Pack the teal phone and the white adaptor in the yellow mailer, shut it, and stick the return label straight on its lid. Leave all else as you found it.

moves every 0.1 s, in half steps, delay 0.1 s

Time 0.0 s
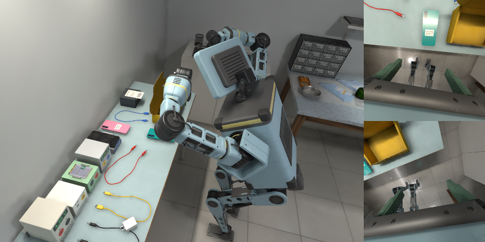C540 R556682588499600500535501594110e631636604 L515694495501600499535500594110e502652420

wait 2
R503500501
R504500505500502500500
R508498510499506503500
R511498513499506503500e518506503
R513500515499508503500e521506501
R516500518497510503500e524510503
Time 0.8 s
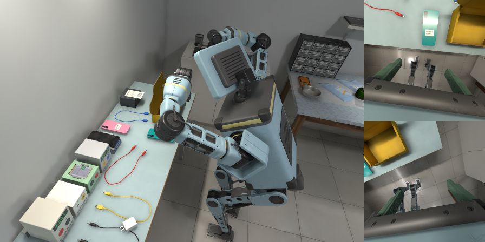C540 R558682590498600499538502592110e634637605 L515694495501600500535500594110e502651420

R518500522497510503500e527514504
R520500523497510503500e529516505
R522502522495512504500e532520507
R524504522493514504500e533524506
R525508524493514504500e533528506
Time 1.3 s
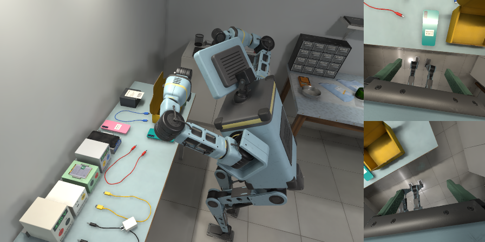C540 R563682595494600495548507588110e642643606 L515694495501600500535500594110e502652420

R525510524493512504500e534532508
R524512522491512505500e533538510
R523514518491512505500e531540511
R521518514489512506500e526542510
R518520511489512504500e525546511
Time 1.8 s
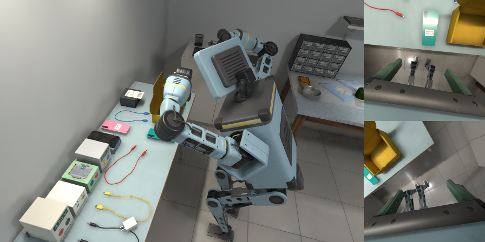C540 R570686601488599488557517581110e651653609 L515694495501600500535500594110e502651420

R513522508489510504500e518548511
R508524506487506504500
R504526501487504504500
R501526496487504504500e501554515
R495526491488502502500e493556517
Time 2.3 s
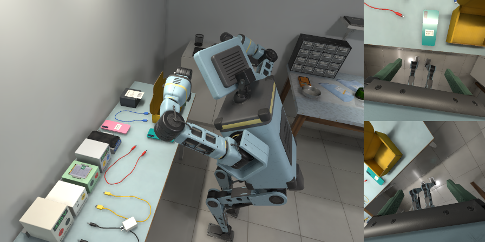C540 R572692602483596477561529574110e654667612 L515694495501600500535500594110e502652420

R490526489488498502500e484548516
R486524483488496502500e480546515
R482520476490494501500e472548518
R477518474494494500500e465542516
R474514473496492499500e461534515
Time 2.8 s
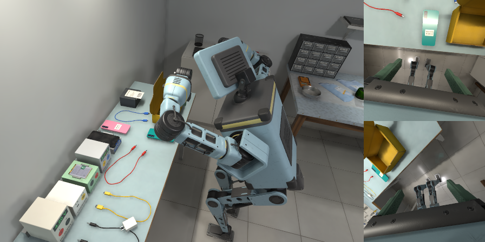C540 R568698597483593467558537572110e648680617 L515694495501600500535500594110e502652420

R473512469496490499500e458530514
R472508467497488499500e456520512 Le502496499
R470506468499488498500e452512514
R469500464504486499500e443506512
R471498463506486498500e446502509
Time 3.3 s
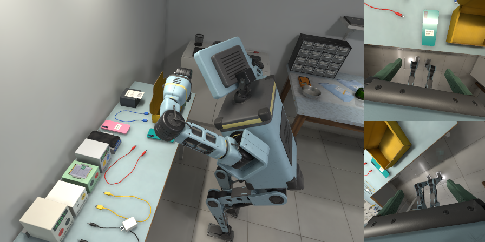C540 R560701588487592464551538577110e635685620 L515694495501600499535500594110e502651420

R474498466506488498500e449494506
R477496468508490498500e453486505
R479494469510490497500e454482502
R481492473512490498500e456480502
R482490476514490498500e460474498 Le500500500
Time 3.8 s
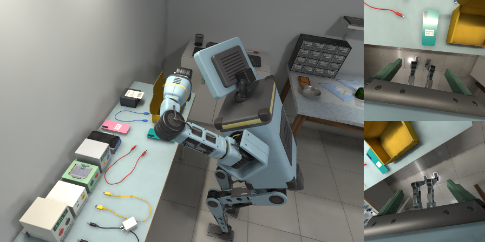C540 R554699579493595470543529585110e622681621 L515694495500600499535500594110e502651420

R486490477514492498500e463472495
R487490479514494498500e467470494
R488492483514494498500e468470493
R491490486514494498500e472468492
R492490488514496498500e479470494
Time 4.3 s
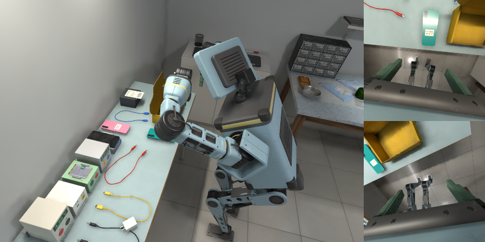C540 R550697574497599484538516591110e613673619 L515694495501600499535500594110e502651420

R495492491512496498500e481476494
R496492493512496498500e483476493
R496492495510498499500e487478494
R496494495508500499500e489478493
R499494496508500499500e492482494
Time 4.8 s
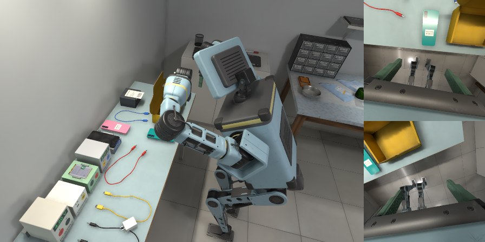C540 R549694572499600495535505593110e609667617 L515694495501600499535500594110e502651420

R499496496506498500500e494486496
R497498499504498501500
R498498501
R500498500502500499500
hold
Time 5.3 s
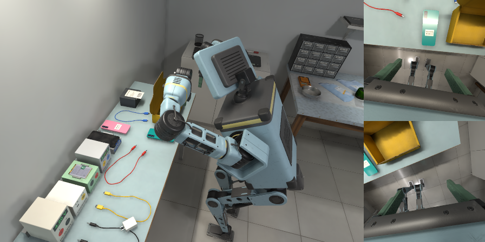C540 R549693572499600499535501594110e607664617 L515694495501600499535500594110e502651420

hold
hold
B500500503
B501502514
B502505531
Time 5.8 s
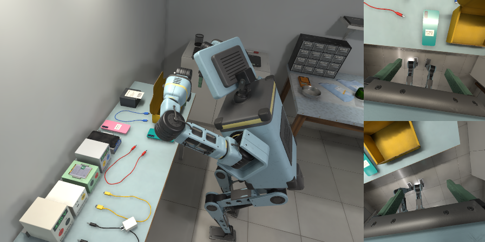C540 R547693570499600500533501594110e605664616 L515694493500600499534500594110e503651418

B502507547
B503509559
B503510565
B503510563
B503509556
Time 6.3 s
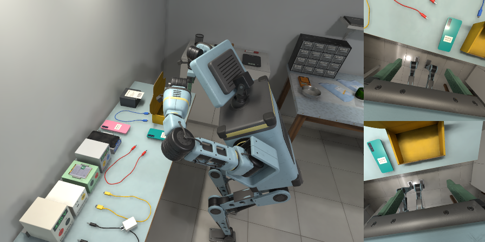C540 R525693548500600500512500599110e572664606 L509694466501600500513500599110e514651390

B502506544
B501504528
hold
hold
hold
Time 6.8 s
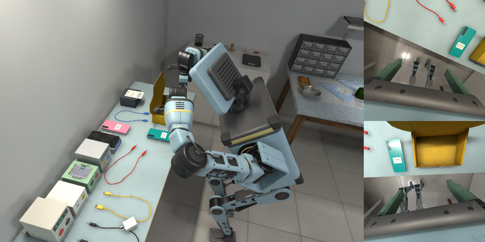C540 R517693538500600500503500600110e558664599 L509694454501600500504500600110e521651379

hold
hold
R492512490501502502490 L489512474501494502460
R485528480 L476528447499488503500
R478542465501504502500 L463542418499482503500
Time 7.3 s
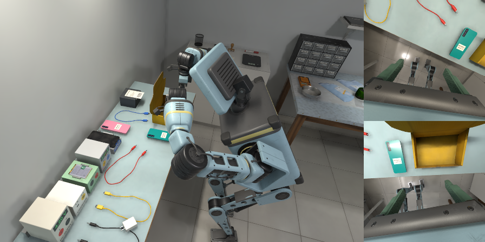C540 R515696536499600500504500600100e557665598 L507697449500600500500500600088e521653374

R472552459501506504500 L452550398499476504500
R469556456501506504500 L449554390498476507500e533536414
R469556456499506504500 L449556390498476507500e537534421
R469554457500506506500 L449554390497476505500e538536429
R469556457500506506500 L449554390497476505500e540536434
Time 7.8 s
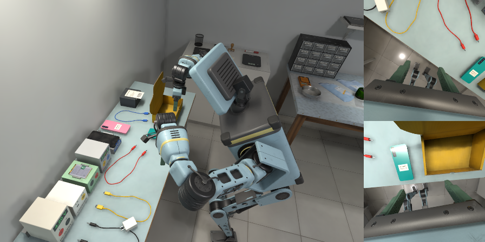C540 R507711524495600501510500600100e547668592 L494711421495600498478501598070e530664353

R467556456501506504500 L449554390497476505500
R467554458501506504500 L449554390498476507500
R469554457499506504500 L451556390497476505500
R469554457499506504500e463516464 L452554392497478505500
R469556456501506504500e462512462 L449552390498478507500
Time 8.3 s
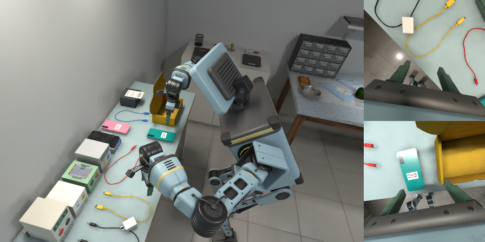C540 R499726513491600502515500599100e536672583 L480726391492600495457501590070e539674340

R469554457501504504500 L450552392498478507500
R474544464499504504500 L460544410499482504500e516514484
R481532475 L470532434499488503500
R492518488 L483514468499494503500
R497506497 L495506491
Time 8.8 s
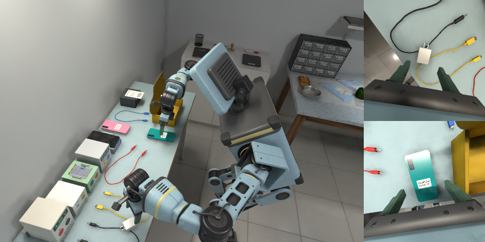C540 R493736504489599502518500598100e529676575 L471736371489599493445500583070e543678336

hold
hold
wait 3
L499498503
hold
hold
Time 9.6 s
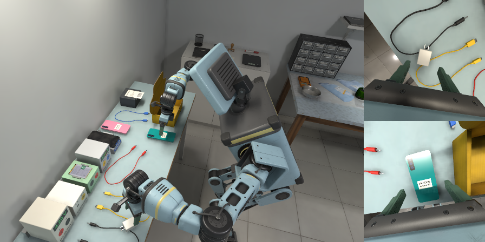C540 R493736504489599502518500598100e529676575 L470736371489599492445500583070e543678336

hold
R498514501 L499516498
R496532499 L496534495
R493548498500498500500 L493552492
R491556499 L491560490
R492550501500498500500 L491554492
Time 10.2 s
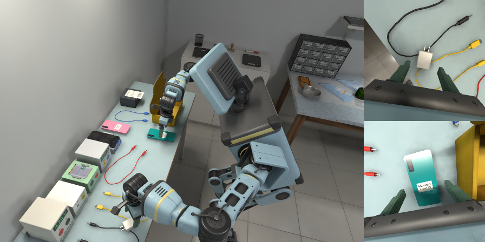C540 R492744504489599502517500598100e528681575 L469744370489599493445500583070e542682336

R494538502500498500464 L494540496500500500460
R498520501 L497522497500500500460
R500506500 L499508498500500500466
hold
hold
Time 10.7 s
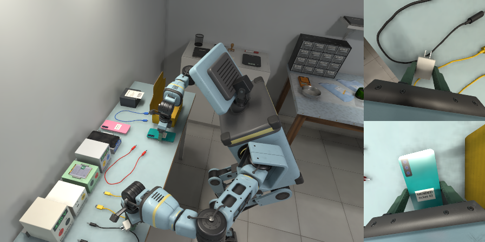C540 R491751504489599502516500599075e528684574 L468752369489599493445500583040e541684337

hold
R500498500 L500498500
R500484500e500484500 L500484500
R500468500500498500500 L501468502
R501446496500490500500 L502446508500508500500e502474499
R500434494500478500500 L504432518500518500500
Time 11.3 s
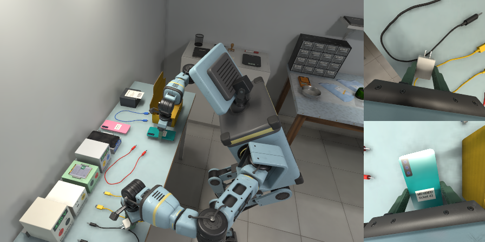C540 R491744504489599501513500599075e528680574 L468745369489599493447500585039e542681337

R501434483500464500500 L504434545500528500500
R501444470500452500500 L507448573500536500500
R499454458500448500500 L510460594500538500500
R498460450499448503500e484480470 L512468601500538500500e470484531
R497466446499448503500e482482464 L513474603500536500500e465480535
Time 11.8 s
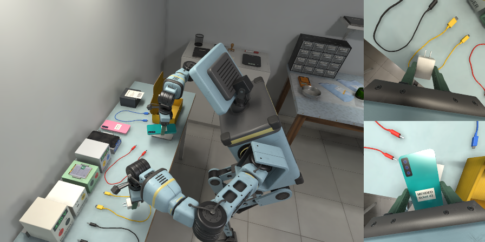C540 R491730495489599497471500596075e526674570 L471732389487599497476500597039e537676341

R498472448500448500500e481488462 L511480599500534500500e466482536
R498478454500456500500e486490469 L508484584500530500500
R497484465498468501500 L506488563502522499500
R498490482498484501500 L503494535502512499500
L502498512
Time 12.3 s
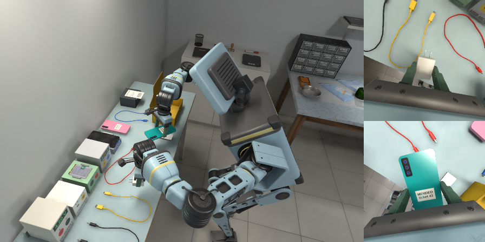C540 R490725485491599493440500580075e522672562 L473728408487599500499500600039e530673349

hold
R500498500500500500500
L499500498
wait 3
L501500497
hold
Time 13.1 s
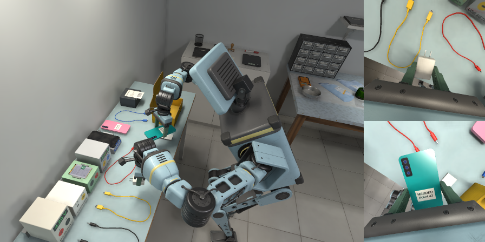C540 R490725485491599493440500580075e522672562 L473728408487599500499500600039e530673349

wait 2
B500499499
B499496498
B499492497
B498488495
R501500502 B497484493
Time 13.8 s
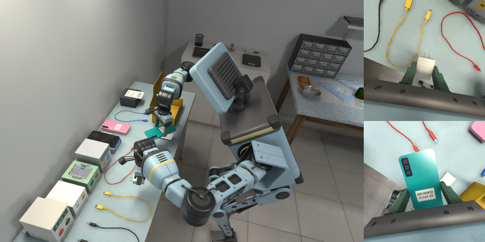C540 R491725488491599493441500581075e524672566 L473728411487599500500500600039e530673353

B496480491
B496476490
B496473488
B495470487
B494468486
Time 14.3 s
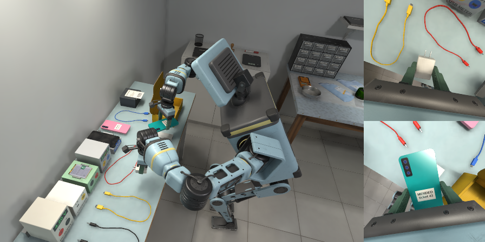C540 R494725505491599493444500583075e531672583 L474728429487599501503500600039e528673370

B494466485
B494464484
B494463484
B494462484
L500500500 B493462483
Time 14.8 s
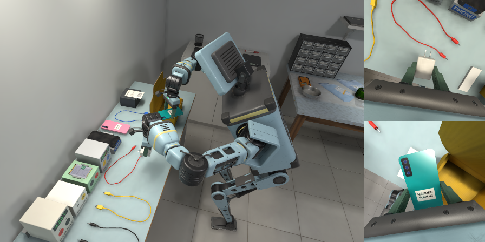C540 R501725531490599494449500586075e542672607 L476728456487599502509500600039e527673394

B493462483
B493463483
B494464484
B494465485
B494467486
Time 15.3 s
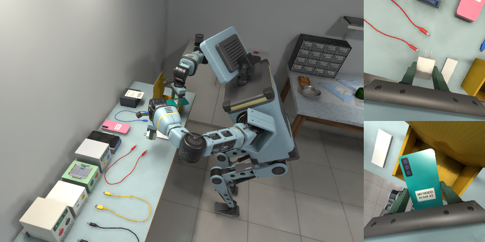C540 R510725558490599494454500589075e556672631 L480728485487599502515500599039e527673420

B495470487
B495473488
B496475489
B497478490
B497482492
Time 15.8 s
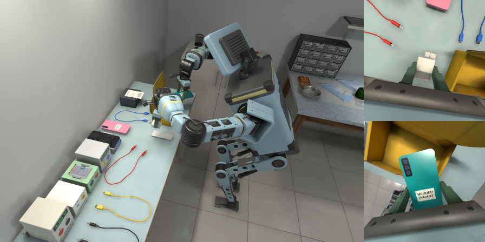C540 R518725578490599495459500591075e566672648 L485728507487599503520500598039e528673438

B497487494
B498491496
B499495498
hold
hold
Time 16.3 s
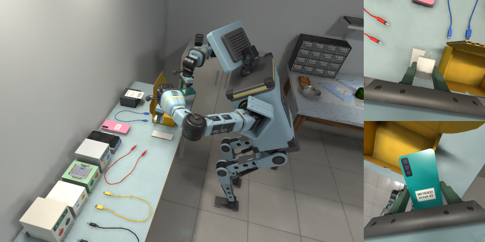C540 R521725585489599495460501592075e570672653 L487728514487599503522500598039e529673444

hold
hold
hold
R508498479500490500500
R516498453500478500500
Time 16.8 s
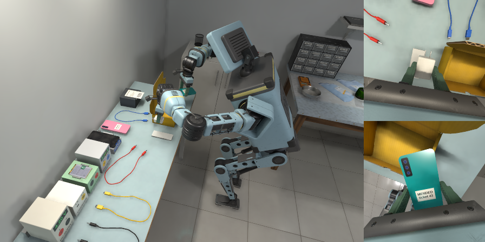C540 R521725585490599495460500591075e569672652 L487728514487599503522500598039e529673444

R534500430500466500500
R545500418500456500500
R521502422499450503500
R481504435498448501500e469502445
R436504453500450500500
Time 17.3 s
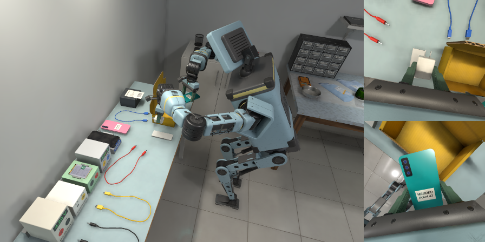C540 R527726566492599491429500570075e562673641 L487728514487599503522500598039e529673444

R408504469501454502500
R398510483499454503500
R401514492499454503500
R426526499499460503500
R454538500501466502500
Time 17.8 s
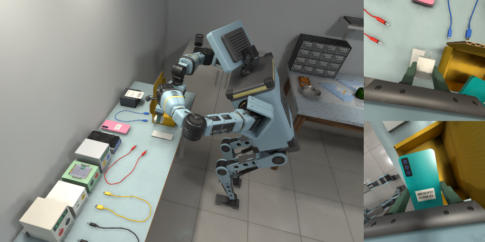C540 R504728559497599489405501533075e555679625 L487728514487599503522500598039e529673444

R477552501501480502500e495524485
R492564502e500528500
R501568502e501534504
R502566499e499536498
R500556500e499530496
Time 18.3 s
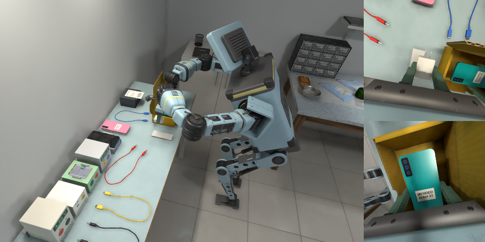C540 R500744559498599488402500521075e554687622 L487728514487599503522500598039e529673444

R500542500500500500510e499522496
R500522500
hold
hold
hold
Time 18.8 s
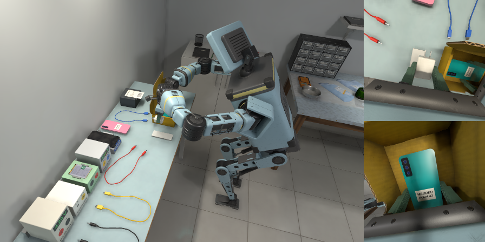C540 R500752559498599489402500521075e554690622 L487728514487599503522500598039e529673444

hold
R501496502
R500480500
R500460500
R500436500
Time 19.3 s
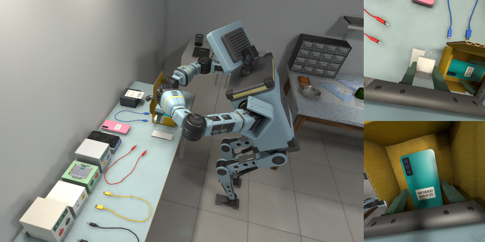C540 R500749559498599488402500521085e554688622 L487728514487599503522500598039e529673444

R503420501500500500460 L501500504500502500500
R521414500498500501500e506452519 L508498525500508500500
R543416503494500502500e513450540 L515496554500518500500
R568420509494500500500 L525494582500528500500
R585426516494500500500 L529494602500536500500
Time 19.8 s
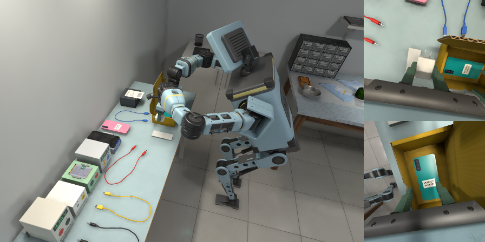C540 R506728560496599486402499521045e557676630 L489728522487599505531500595039e526672451

R586424526492500501500 L532494612500540500500
R578420538492500501500 L532496612501540502500e477492585
R543418555494498500500 L530504604501542502500e482494581
R506418570492498501500 L527514590500544500500e487504576
R464436577492500501500 L516540556500532500500
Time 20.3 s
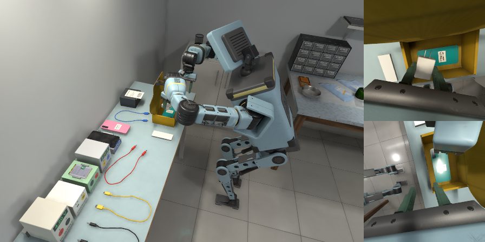C540 R523707570495598480402499520045e567669648 L498728550490599509564500577039e521672472

R433450579494500502500e514488517 L505556522501516502500
R415468574494500500500e502490499 L501570502500506500500
R405480571494500502500e494494487 L499568498
R403494571496500501500 L499558498
R407504570496500501500 L497540499500500500516
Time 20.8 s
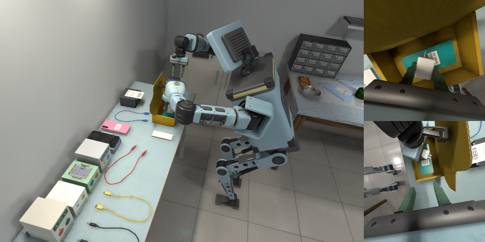C540 R504696590495596473402500520045e567667647 L499743555491599510573500569039e520680475

R425512560497500503500 L500520500
R446514547 L500508500
R471510526499502503500
hold
hold
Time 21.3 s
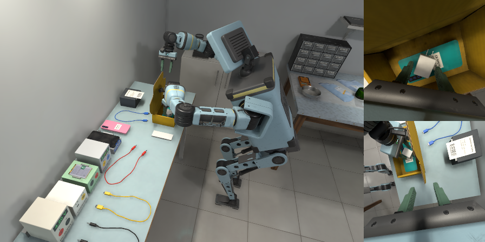C540 R489698603494595470402500521045e563669642 L499747555491599510573500569055e519682475

L500496500
L500478500
L499456498503500501490
R500500500 L499434492505508503500
L500424479507516502500
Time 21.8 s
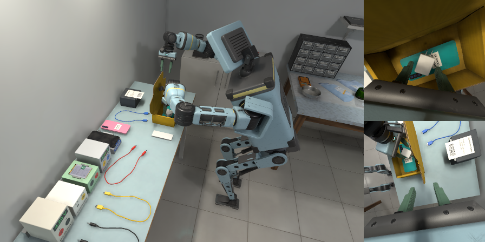C540 R489698603493595471402500521045e563669642 L499741555490599511573500568045e520678473

L492426450511526503500e514472428
L484438419516532503500e525482395
L479446402516534505500
L473452397516536505500
L464454402516536505500
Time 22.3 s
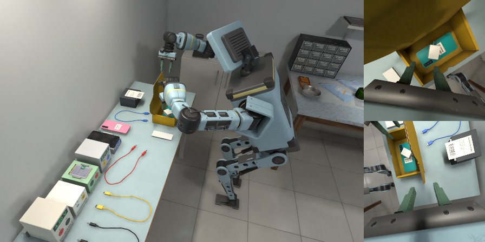C540 R489698602493595471402500521045e563669642 L495723537491596526589496546045e527675447

L456458409518538505500
L447460422518542505500e528508451
L442462437521546506500e517506474
L438462464523548507500
L437466487523550507500
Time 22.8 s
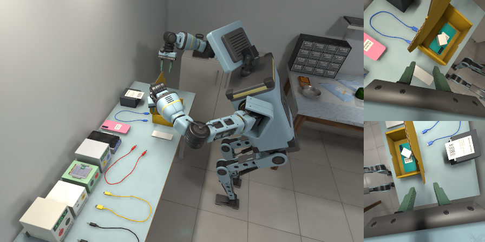C540 R489698602493595471402500521045e563669642 L481712516501589545600495508045e532678437

L446472509519542506500
L462482519515530506500
L482490514508516504500
L493496504
hold
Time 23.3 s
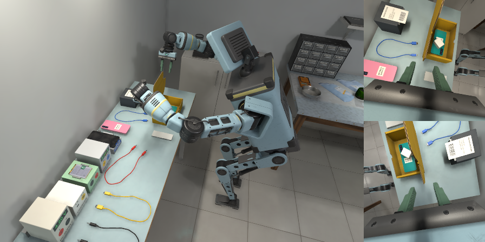C540 R489698603493595471402500521045e563669642 L471706518512582556598499480045e527679446

L500500500
R500504500500500500485 L501504502500500500485
R501518496 L504516511
R499534490 L505530522500502500500
R498546488e497518505 L505542530
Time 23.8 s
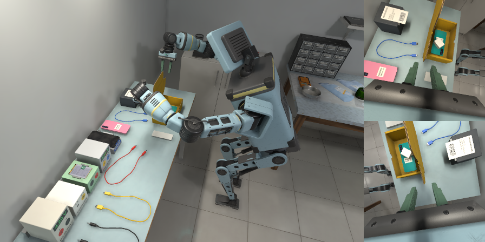C540 R489700602493595471402500521030e563671642 L471708519512582555598500479030e527681447

R500552487e498520507 L506544532498502501500
R499544490500500500500 L507538527
R499536492499500498479 L505530522500502500470
R498514494500500500500 L502514512
hold
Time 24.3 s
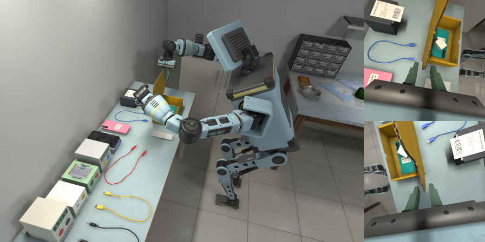C540 R489711599494595471402500521010e563675643 L473718526513583555597500478021e526684449

hold
hold
hold
R502500499500504500500 L502500499500496500500
R508500498500518500500 L508500498500482500500
R515500495500536500500 L514500498500466500500
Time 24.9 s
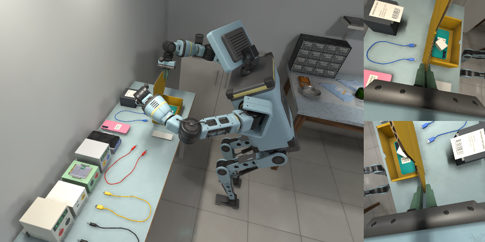C540 R489712599493595471403500524009e564676645 L473718526511583555598500480002e527684447

R522498491499554498500 L523500499500448500500e529488442
R523498486499566498500e526488536 L527500500500436500500
R524500482500570500500 L528500503501434502500
R523500480501570502500 L527500506501434502500
R522502478499568503500 L526502510503436501500
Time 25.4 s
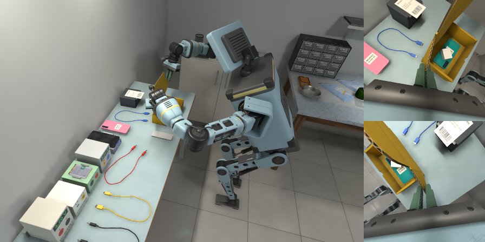C540 R494712596478595480430499571009e569673652 L480718526480582554595502532002e535681433

R520502477497566505497 L528502514503438503500
R519504473498564507508e500480494 L527504519504440507500e492502513
R516506472499566511500e496478487 L526506521505438509500e480530528
R515506470498566513500e493480484 L523506520508438510500
R510506480497542509500 L515504514506460506500
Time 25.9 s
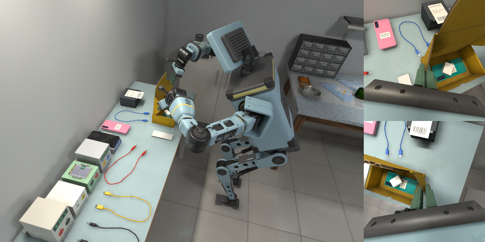C540 R500713589462593497483496599008e569668651 L487719530448577536561504579002e532684437

hold
hold
hold
R498500501499496498500 L497500499499504498500
L497498497500504500500
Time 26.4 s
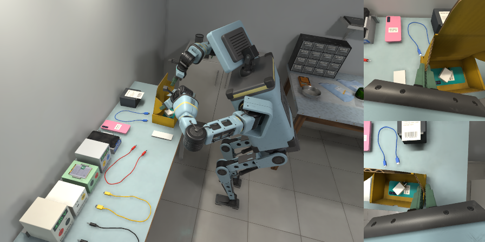C540 R500713587459591501495497600008e569668650 L488720531443576531552503586002e531684438

R503504491499520504500 L506504504504482505500
R510508478498544513500 L515508514509456514500
R514512472495552523500 L521514518513450519500
R515516476497546528500 L520516517514458525500
R522524484501528535500e495502491 L520524508513476534500e488532533
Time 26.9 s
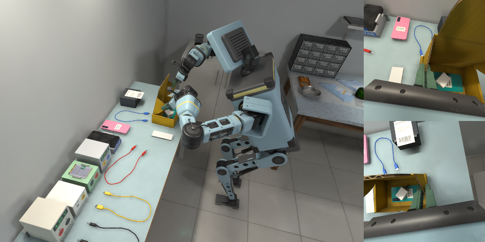C540 R502715583450586511523501597008e566668646 L491721534428567519526501596002e527689447

R527530491507510542500e498506501 L520528502509492541500e497538511
R528534495510502545500 L518532498508500544500e505548503
R523536494510500543500 L516534499506500544500e504552507
R517530494508500537500 L512530498504500539500e504546507
R516524497505500530508 L508526499503500528500e503536510
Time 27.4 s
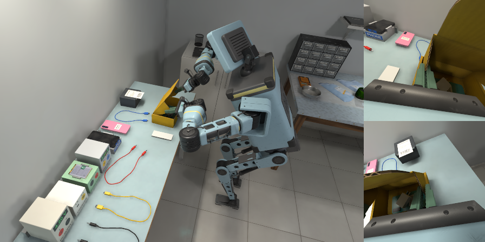C540 R509723581423560520529506595008e564672645 L496728534408533520520497598003e528701449

R534510493503500516500 L504516499501500516500
R552496491503498503540 L500508500499498504500
R547472510508486493540
R534454533514474485540e550442562
R520442548520464479531
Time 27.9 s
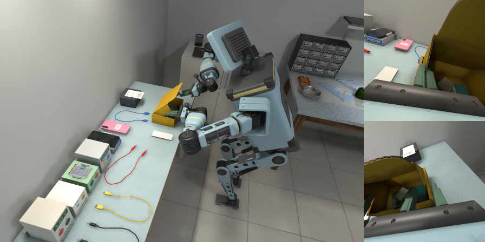C540 R519721582417554517522502598051e568669649 L496731534405523521521497598002e528703449

R508438550524458475500
R498442545525454473500
R492446539525454473500
R485448530525454473500
R480454521527454474500e528484514
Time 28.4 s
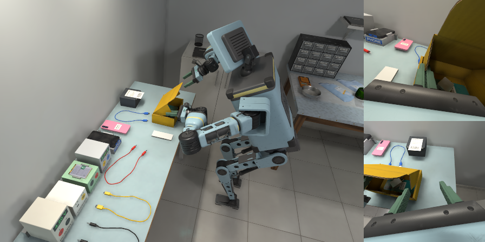C540 R520706594429570501481479596075e588656666 L496731534405523521521497598002e528703449

R474460511527452474500e504492499
R469468502527452472500
R464474486527452472500
R462478473527452474500
R461484458527454474500
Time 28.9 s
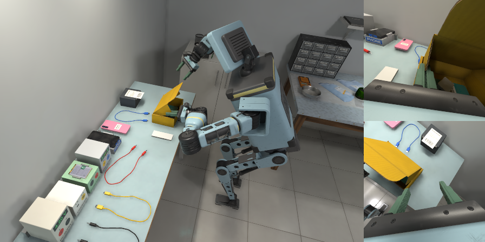C540 R512697594451587494437469571075e583652659 L496731534405523521521497598002e528703449

R459490444527454474500
R456494428525456475500e430486396
R456498417524458477500e435490384
R466504414521464481500e443498382
R482516420518470484500e455506395
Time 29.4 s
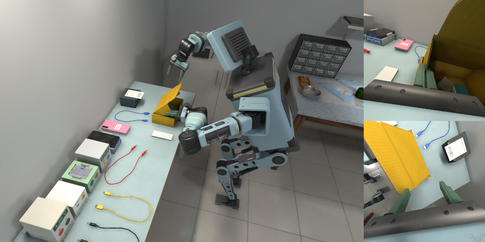C540 R501694576474597501408475532075e565650631 L496731534405523521521497598002e528703450

R514538447509482489500e478510451
R540560474501494491500
R534576495496500489500
R513586500496502482500
R489584504496502480500 L497500499
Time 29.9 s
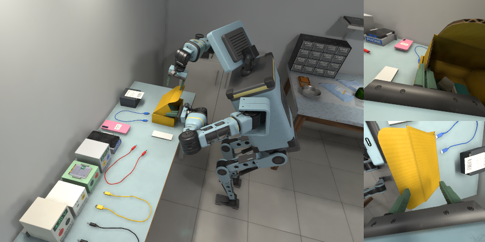C540 R506708566487599502403487520075e560657626 L497731534405522521521498598003e528703450

R477570507496500482469
R484544507499500490500
hold
hold
hold
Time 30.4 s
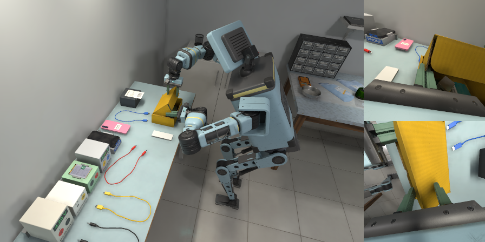C540 R503719566498600501402498521046e557664623 L496731534405524520520498598002e528703450

hold
L500498500500500500512
hold
hold
hold
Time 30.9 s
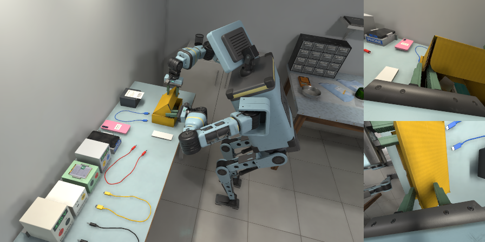C540 R503719566497600501402497520046e557664623 L496731534405523520521498598014e528703450

L516500497497500484500
L543498490491500461500
L558494483488498449500
L537496477492494463500
L507496470498486480500
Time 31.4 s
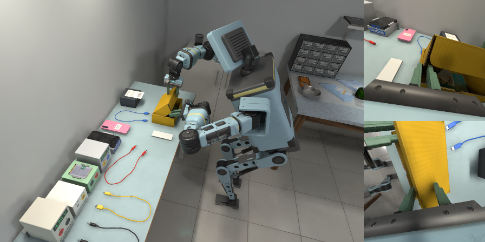C540 R503719566497600501402497520046e557664623 L505730531414549518519499598014e528699448

L493498458499480485500
R501508502499502504500 L491496454497478484500
R508518499504502520500e509488522 L491498461498480486500
R516532499507500534500e514478529 L493498473499486490500
R518540498509500541500 L497500484501492496500
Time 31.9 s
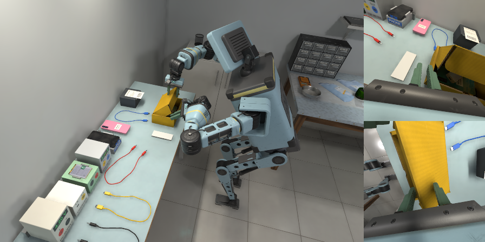C540 R504721566487599503403487521045e559661627 L504729521420560502502499600014e529698445

R518542498510502543500
R515542499510502543500 L498500501
R510534499505500528500
R508516499497500490500
R506502500491500459507
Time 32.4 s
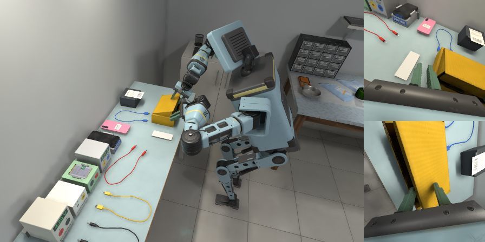C540 R508730565456589509412455519046e560659630 L503729520421561501500499600014e529698444

R508498499488500449500
R512502498488500451511
R514504498491498459500e489522485
R513504496491498465510
R515510495493500471500
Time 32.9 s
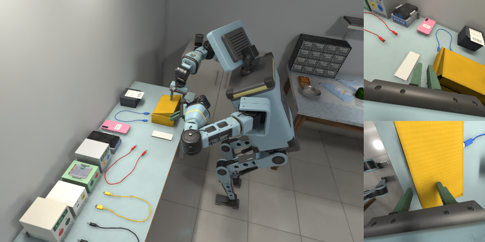C540 R511730565495600501402495521067e558666627 L503729520421561501500499600014e529698444

R514516498494500477500
R510518497496500482500
R504520499498500488500
R502522499
R502520499
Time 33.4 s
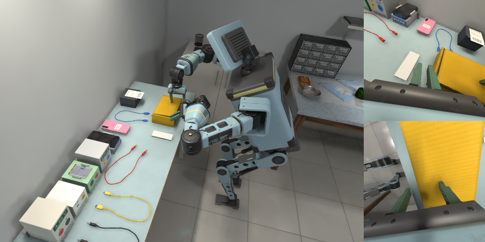C540 R513734564511599498403511521071e556671625 L503729520421561501500499600014e529698444

hold
R500500500
R500474500
R501452502497506499460e508470506 L496498499502498499540
R499450509497528505460 L487492500512492498540
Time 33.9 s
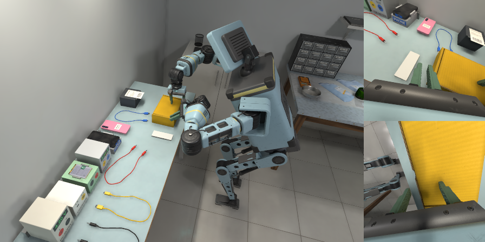C540 R513732564512599498403512521071e557668626 L503729520421561501500499600015e529698444

R499466517499548509460 L474486511523486499535
R498480532499556509471 L456480540531482498500
R496486546499558509500 L443474565535478499500e476502554
R496494560499558511500 L439476579537478498500e473504566
R499498568499558511500 L441478582537478498500e475508573
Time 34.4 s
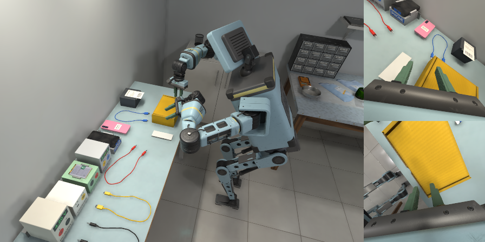C540 R512725572501600493422505562028e563662638 L492724529421562503484474595058e525699453

R499498574499556509500 L443482582537478498500e480514574
R499498580499556509500e542484558 L444486581538476500500e486518572
R498500585499556511500e544484557 L446494579540476500500e490520573
R499498587499554511500e545488555 L448498578542476499500e494520573
R500498590499554509500e546492552 L448502574542474499500e500522570
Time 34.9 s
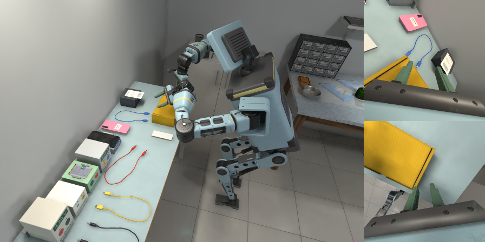C540 R512724594487599496463499593028e574659654 L477721551421561508464444574058e522703474

R500496590499554509500e548494550 L450506571542474499500e503522566
R501494592499554509500e547496546 L453512570544474498500e505524566
R501492588499550509500e544496538 L453512568544474498500e509522566
R500492571501540508500 L454514565544474498500e512520568
R500494551500528506500 L457514562540476500500e515516565
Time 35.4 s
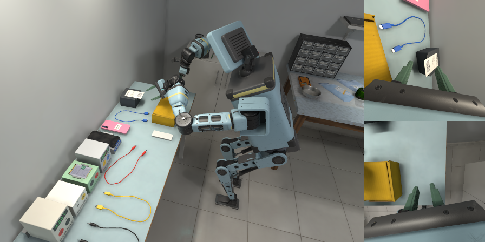C540 R512722618477597503511500599028e586657665 L464723570421560512448423536058e524708492

R500498525501516502500 L464512552534480501500e514512554
L476508537526486502500
L489506518513492500500
hold
R500500500 L500498500
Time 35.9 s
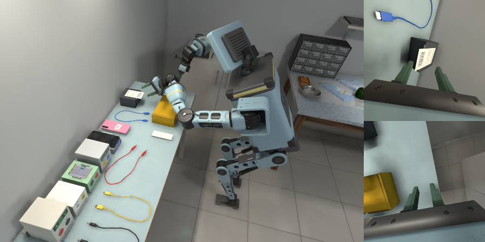C540 R512722623476597505521500598028e587657666 L457725580419557514444418510058e526710502

hold
hold
L489510504501502502497
L477520507501502504500
L470528510499500504500
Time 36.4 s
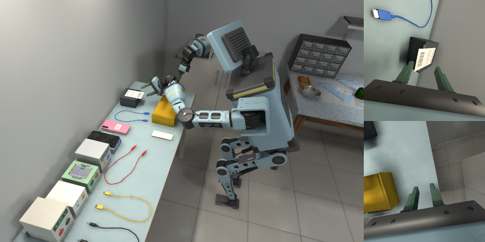C540 R512722623476597506521500598028e587657666 L455727581418556515445417510055e526711502

L470528510500500506500
L473522507
L478516503501502504460
L488508502501500502460
L496504501500500500460
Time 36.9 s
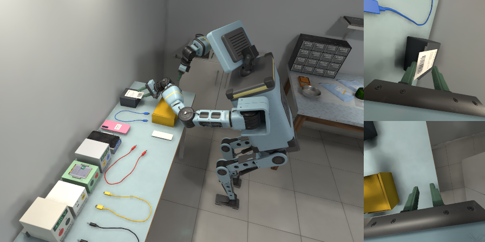C540 R512722623476597506521500598028e587657666 L448733583417553515448415510026e528712506

hold
L500500500
hold
L502498499
L498484501500500500500
L494466502501500504500e494480500
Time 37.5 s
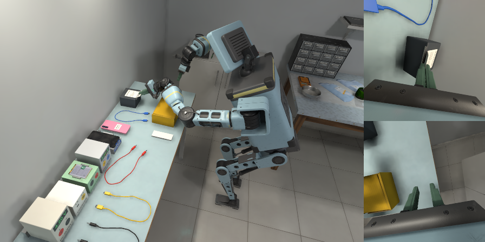C540 R512722623476597505521500598028e587657666 L448732583417553515448415510000e528711506

L489444504502500508500e492472501
L486432502501500510500e492470501
L490426501502500512500e492472501
L494430502502504512500e492476490
L503452501502524508500e486492458
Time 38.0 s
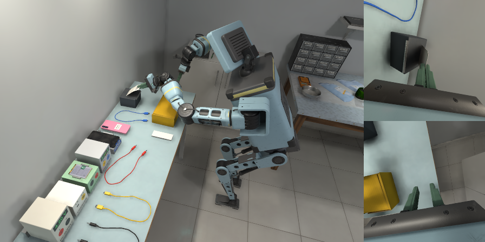C540 R512722623476597505521500598028e587657666 L445716583412546516455411508000e525704505

L513478500501546504500e483508423
L527496491501556502500e485516404
L539500485500560500500
L549502478500560500500
R499500498 L558504471502560499500
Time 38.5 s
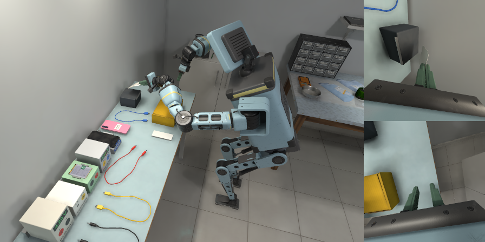C540 R512722623476597505521500598028e587657666 L452711581427543553465410526000e522707481

R496500480 L567508466502560499500e506490395
R493500458 L571508460500560500500e510482400
R490500438 L574508455499558498500e515486411
R486500425 L576510454499556498500e519494424
R483500417 L579510451500556500500
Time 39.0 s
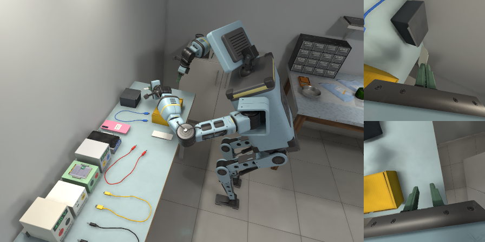C540 R510722613476597506521500598028e580656659 L470713571464543583483410540000e525704457

R485500415 L584510447502556499500
R485500415 L588510446502556499500
R485500416e459492440 L587510444500556500500
R488500430e468492447 L575508452500548500500
R491500446e476496457 L557508462502538499500
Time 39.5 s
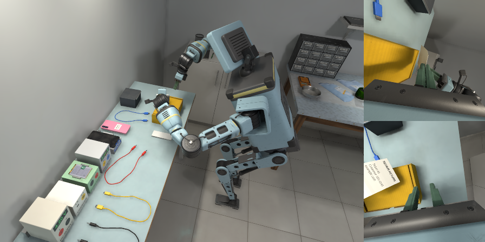C540 R506722590476597506521500598028e569654644 L492715557507543590504410542000e532709445

R495500470 L533506479501522497500
L512502492499508498500
R500500500
hold
R500502500 L500504500
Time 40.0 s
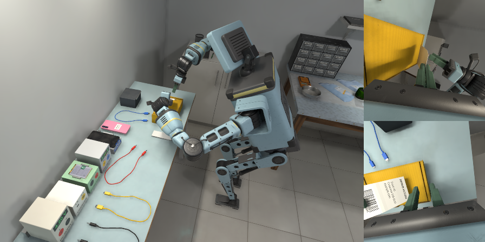C540 R505722584476597506521500598028e567654641 L498716553519542589509409541000e533710444

R496506495 L497514499500502500500
R494512489 L493526498
R489518480 L491532499500504500500
R486524475 L492534496
R482524472 L495534491
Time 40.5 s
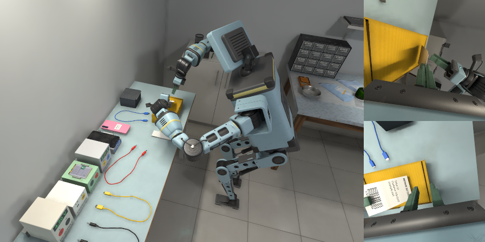C540 R504725581476597505521500598028e565657637 L497721552521542588510409541000e533714446

R482524472 L496534487
R482522472500502500500 L496534487
R484524471 L498534488
R489524480 L498530492
R494522489e494508489 L499522496
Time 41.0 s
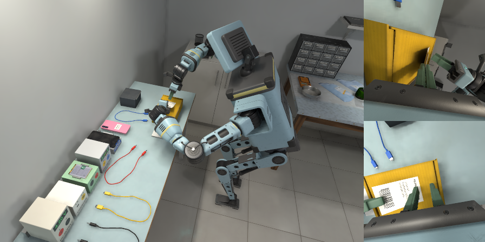C540 R499732574476597506522500598028e560661630 L496730549521542588510409541000e536717444

R497522497e496508495 L500512500
R499520498e497508497 L500504500500500500512
R500514500e497504499 Le497494499
hold
hold
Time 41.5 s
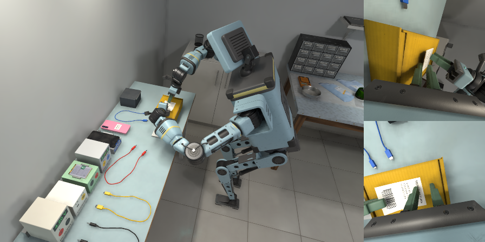C540 R499735573475597505522500598028e559662629 L496733549521542588510409541012e536717444

L499500496
L494498475
R500508500 L487494447500500500540
R499494498 L481466430500500500540
R497480490 L482434426500502500540
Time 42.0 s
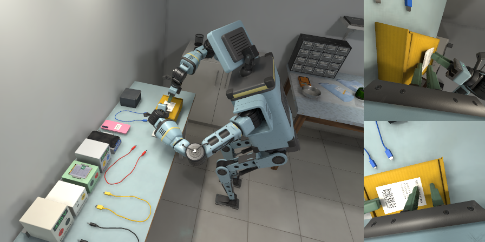C540 R499735573475597505522500598028e559662629 L494731542521542588510409541026e538715439

R491472467 L482414424500500500540
R486480439 L483414428500500500540e506454467
R483496421 L486430439500500500540
R482510420e483512423 L489448453499500498534
R490522449 L494470475
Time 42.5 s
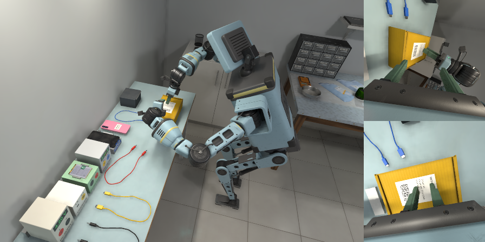C540 R495732559476597506522500598028e556663614 L490711523521542588510409541098e539705431

R496530482 L498488492
R498524501
R498508501
R500488500
R499464504499500498540
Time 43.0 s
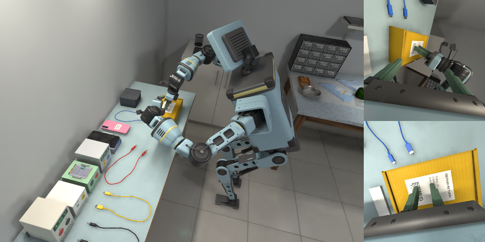C540 R495735555476597506522500598028e555665611 L489708521522542588510409541110e539705431

R505436528498500501540
R514426556498500501540e523452558
R518426576500500500540e529452568
R518432580500498500540e531460570
R516444568500498500536e531470562
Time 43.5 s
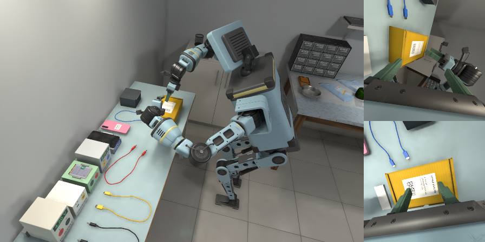C540 R497718567476597505522500598081e561654626 L489709521522542588510409541110e539705431

R513458553e525478544
R507476529
hold
hold
hold
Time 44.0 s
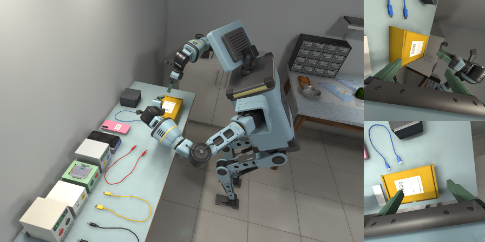C540 R500711576476597505521500598110e565651632 L489709521522542588510409541110e539705431

hold
hold
hold
hold
hold
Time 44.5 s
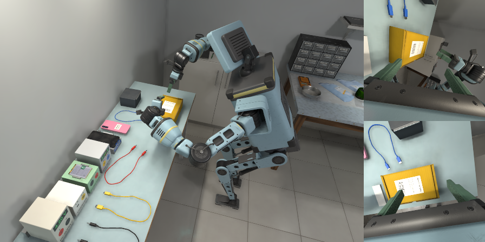C540 R500711576476597505521500598110e564651632 L489709521522542588510409541110e539705431

hold
hold
hold
hold
hold
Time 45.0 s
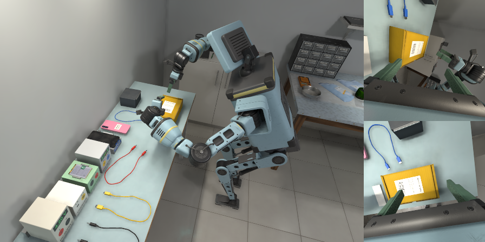C540 R499711576476597505521500598110e564651632 L489709521522542588510409541110e539705431

done
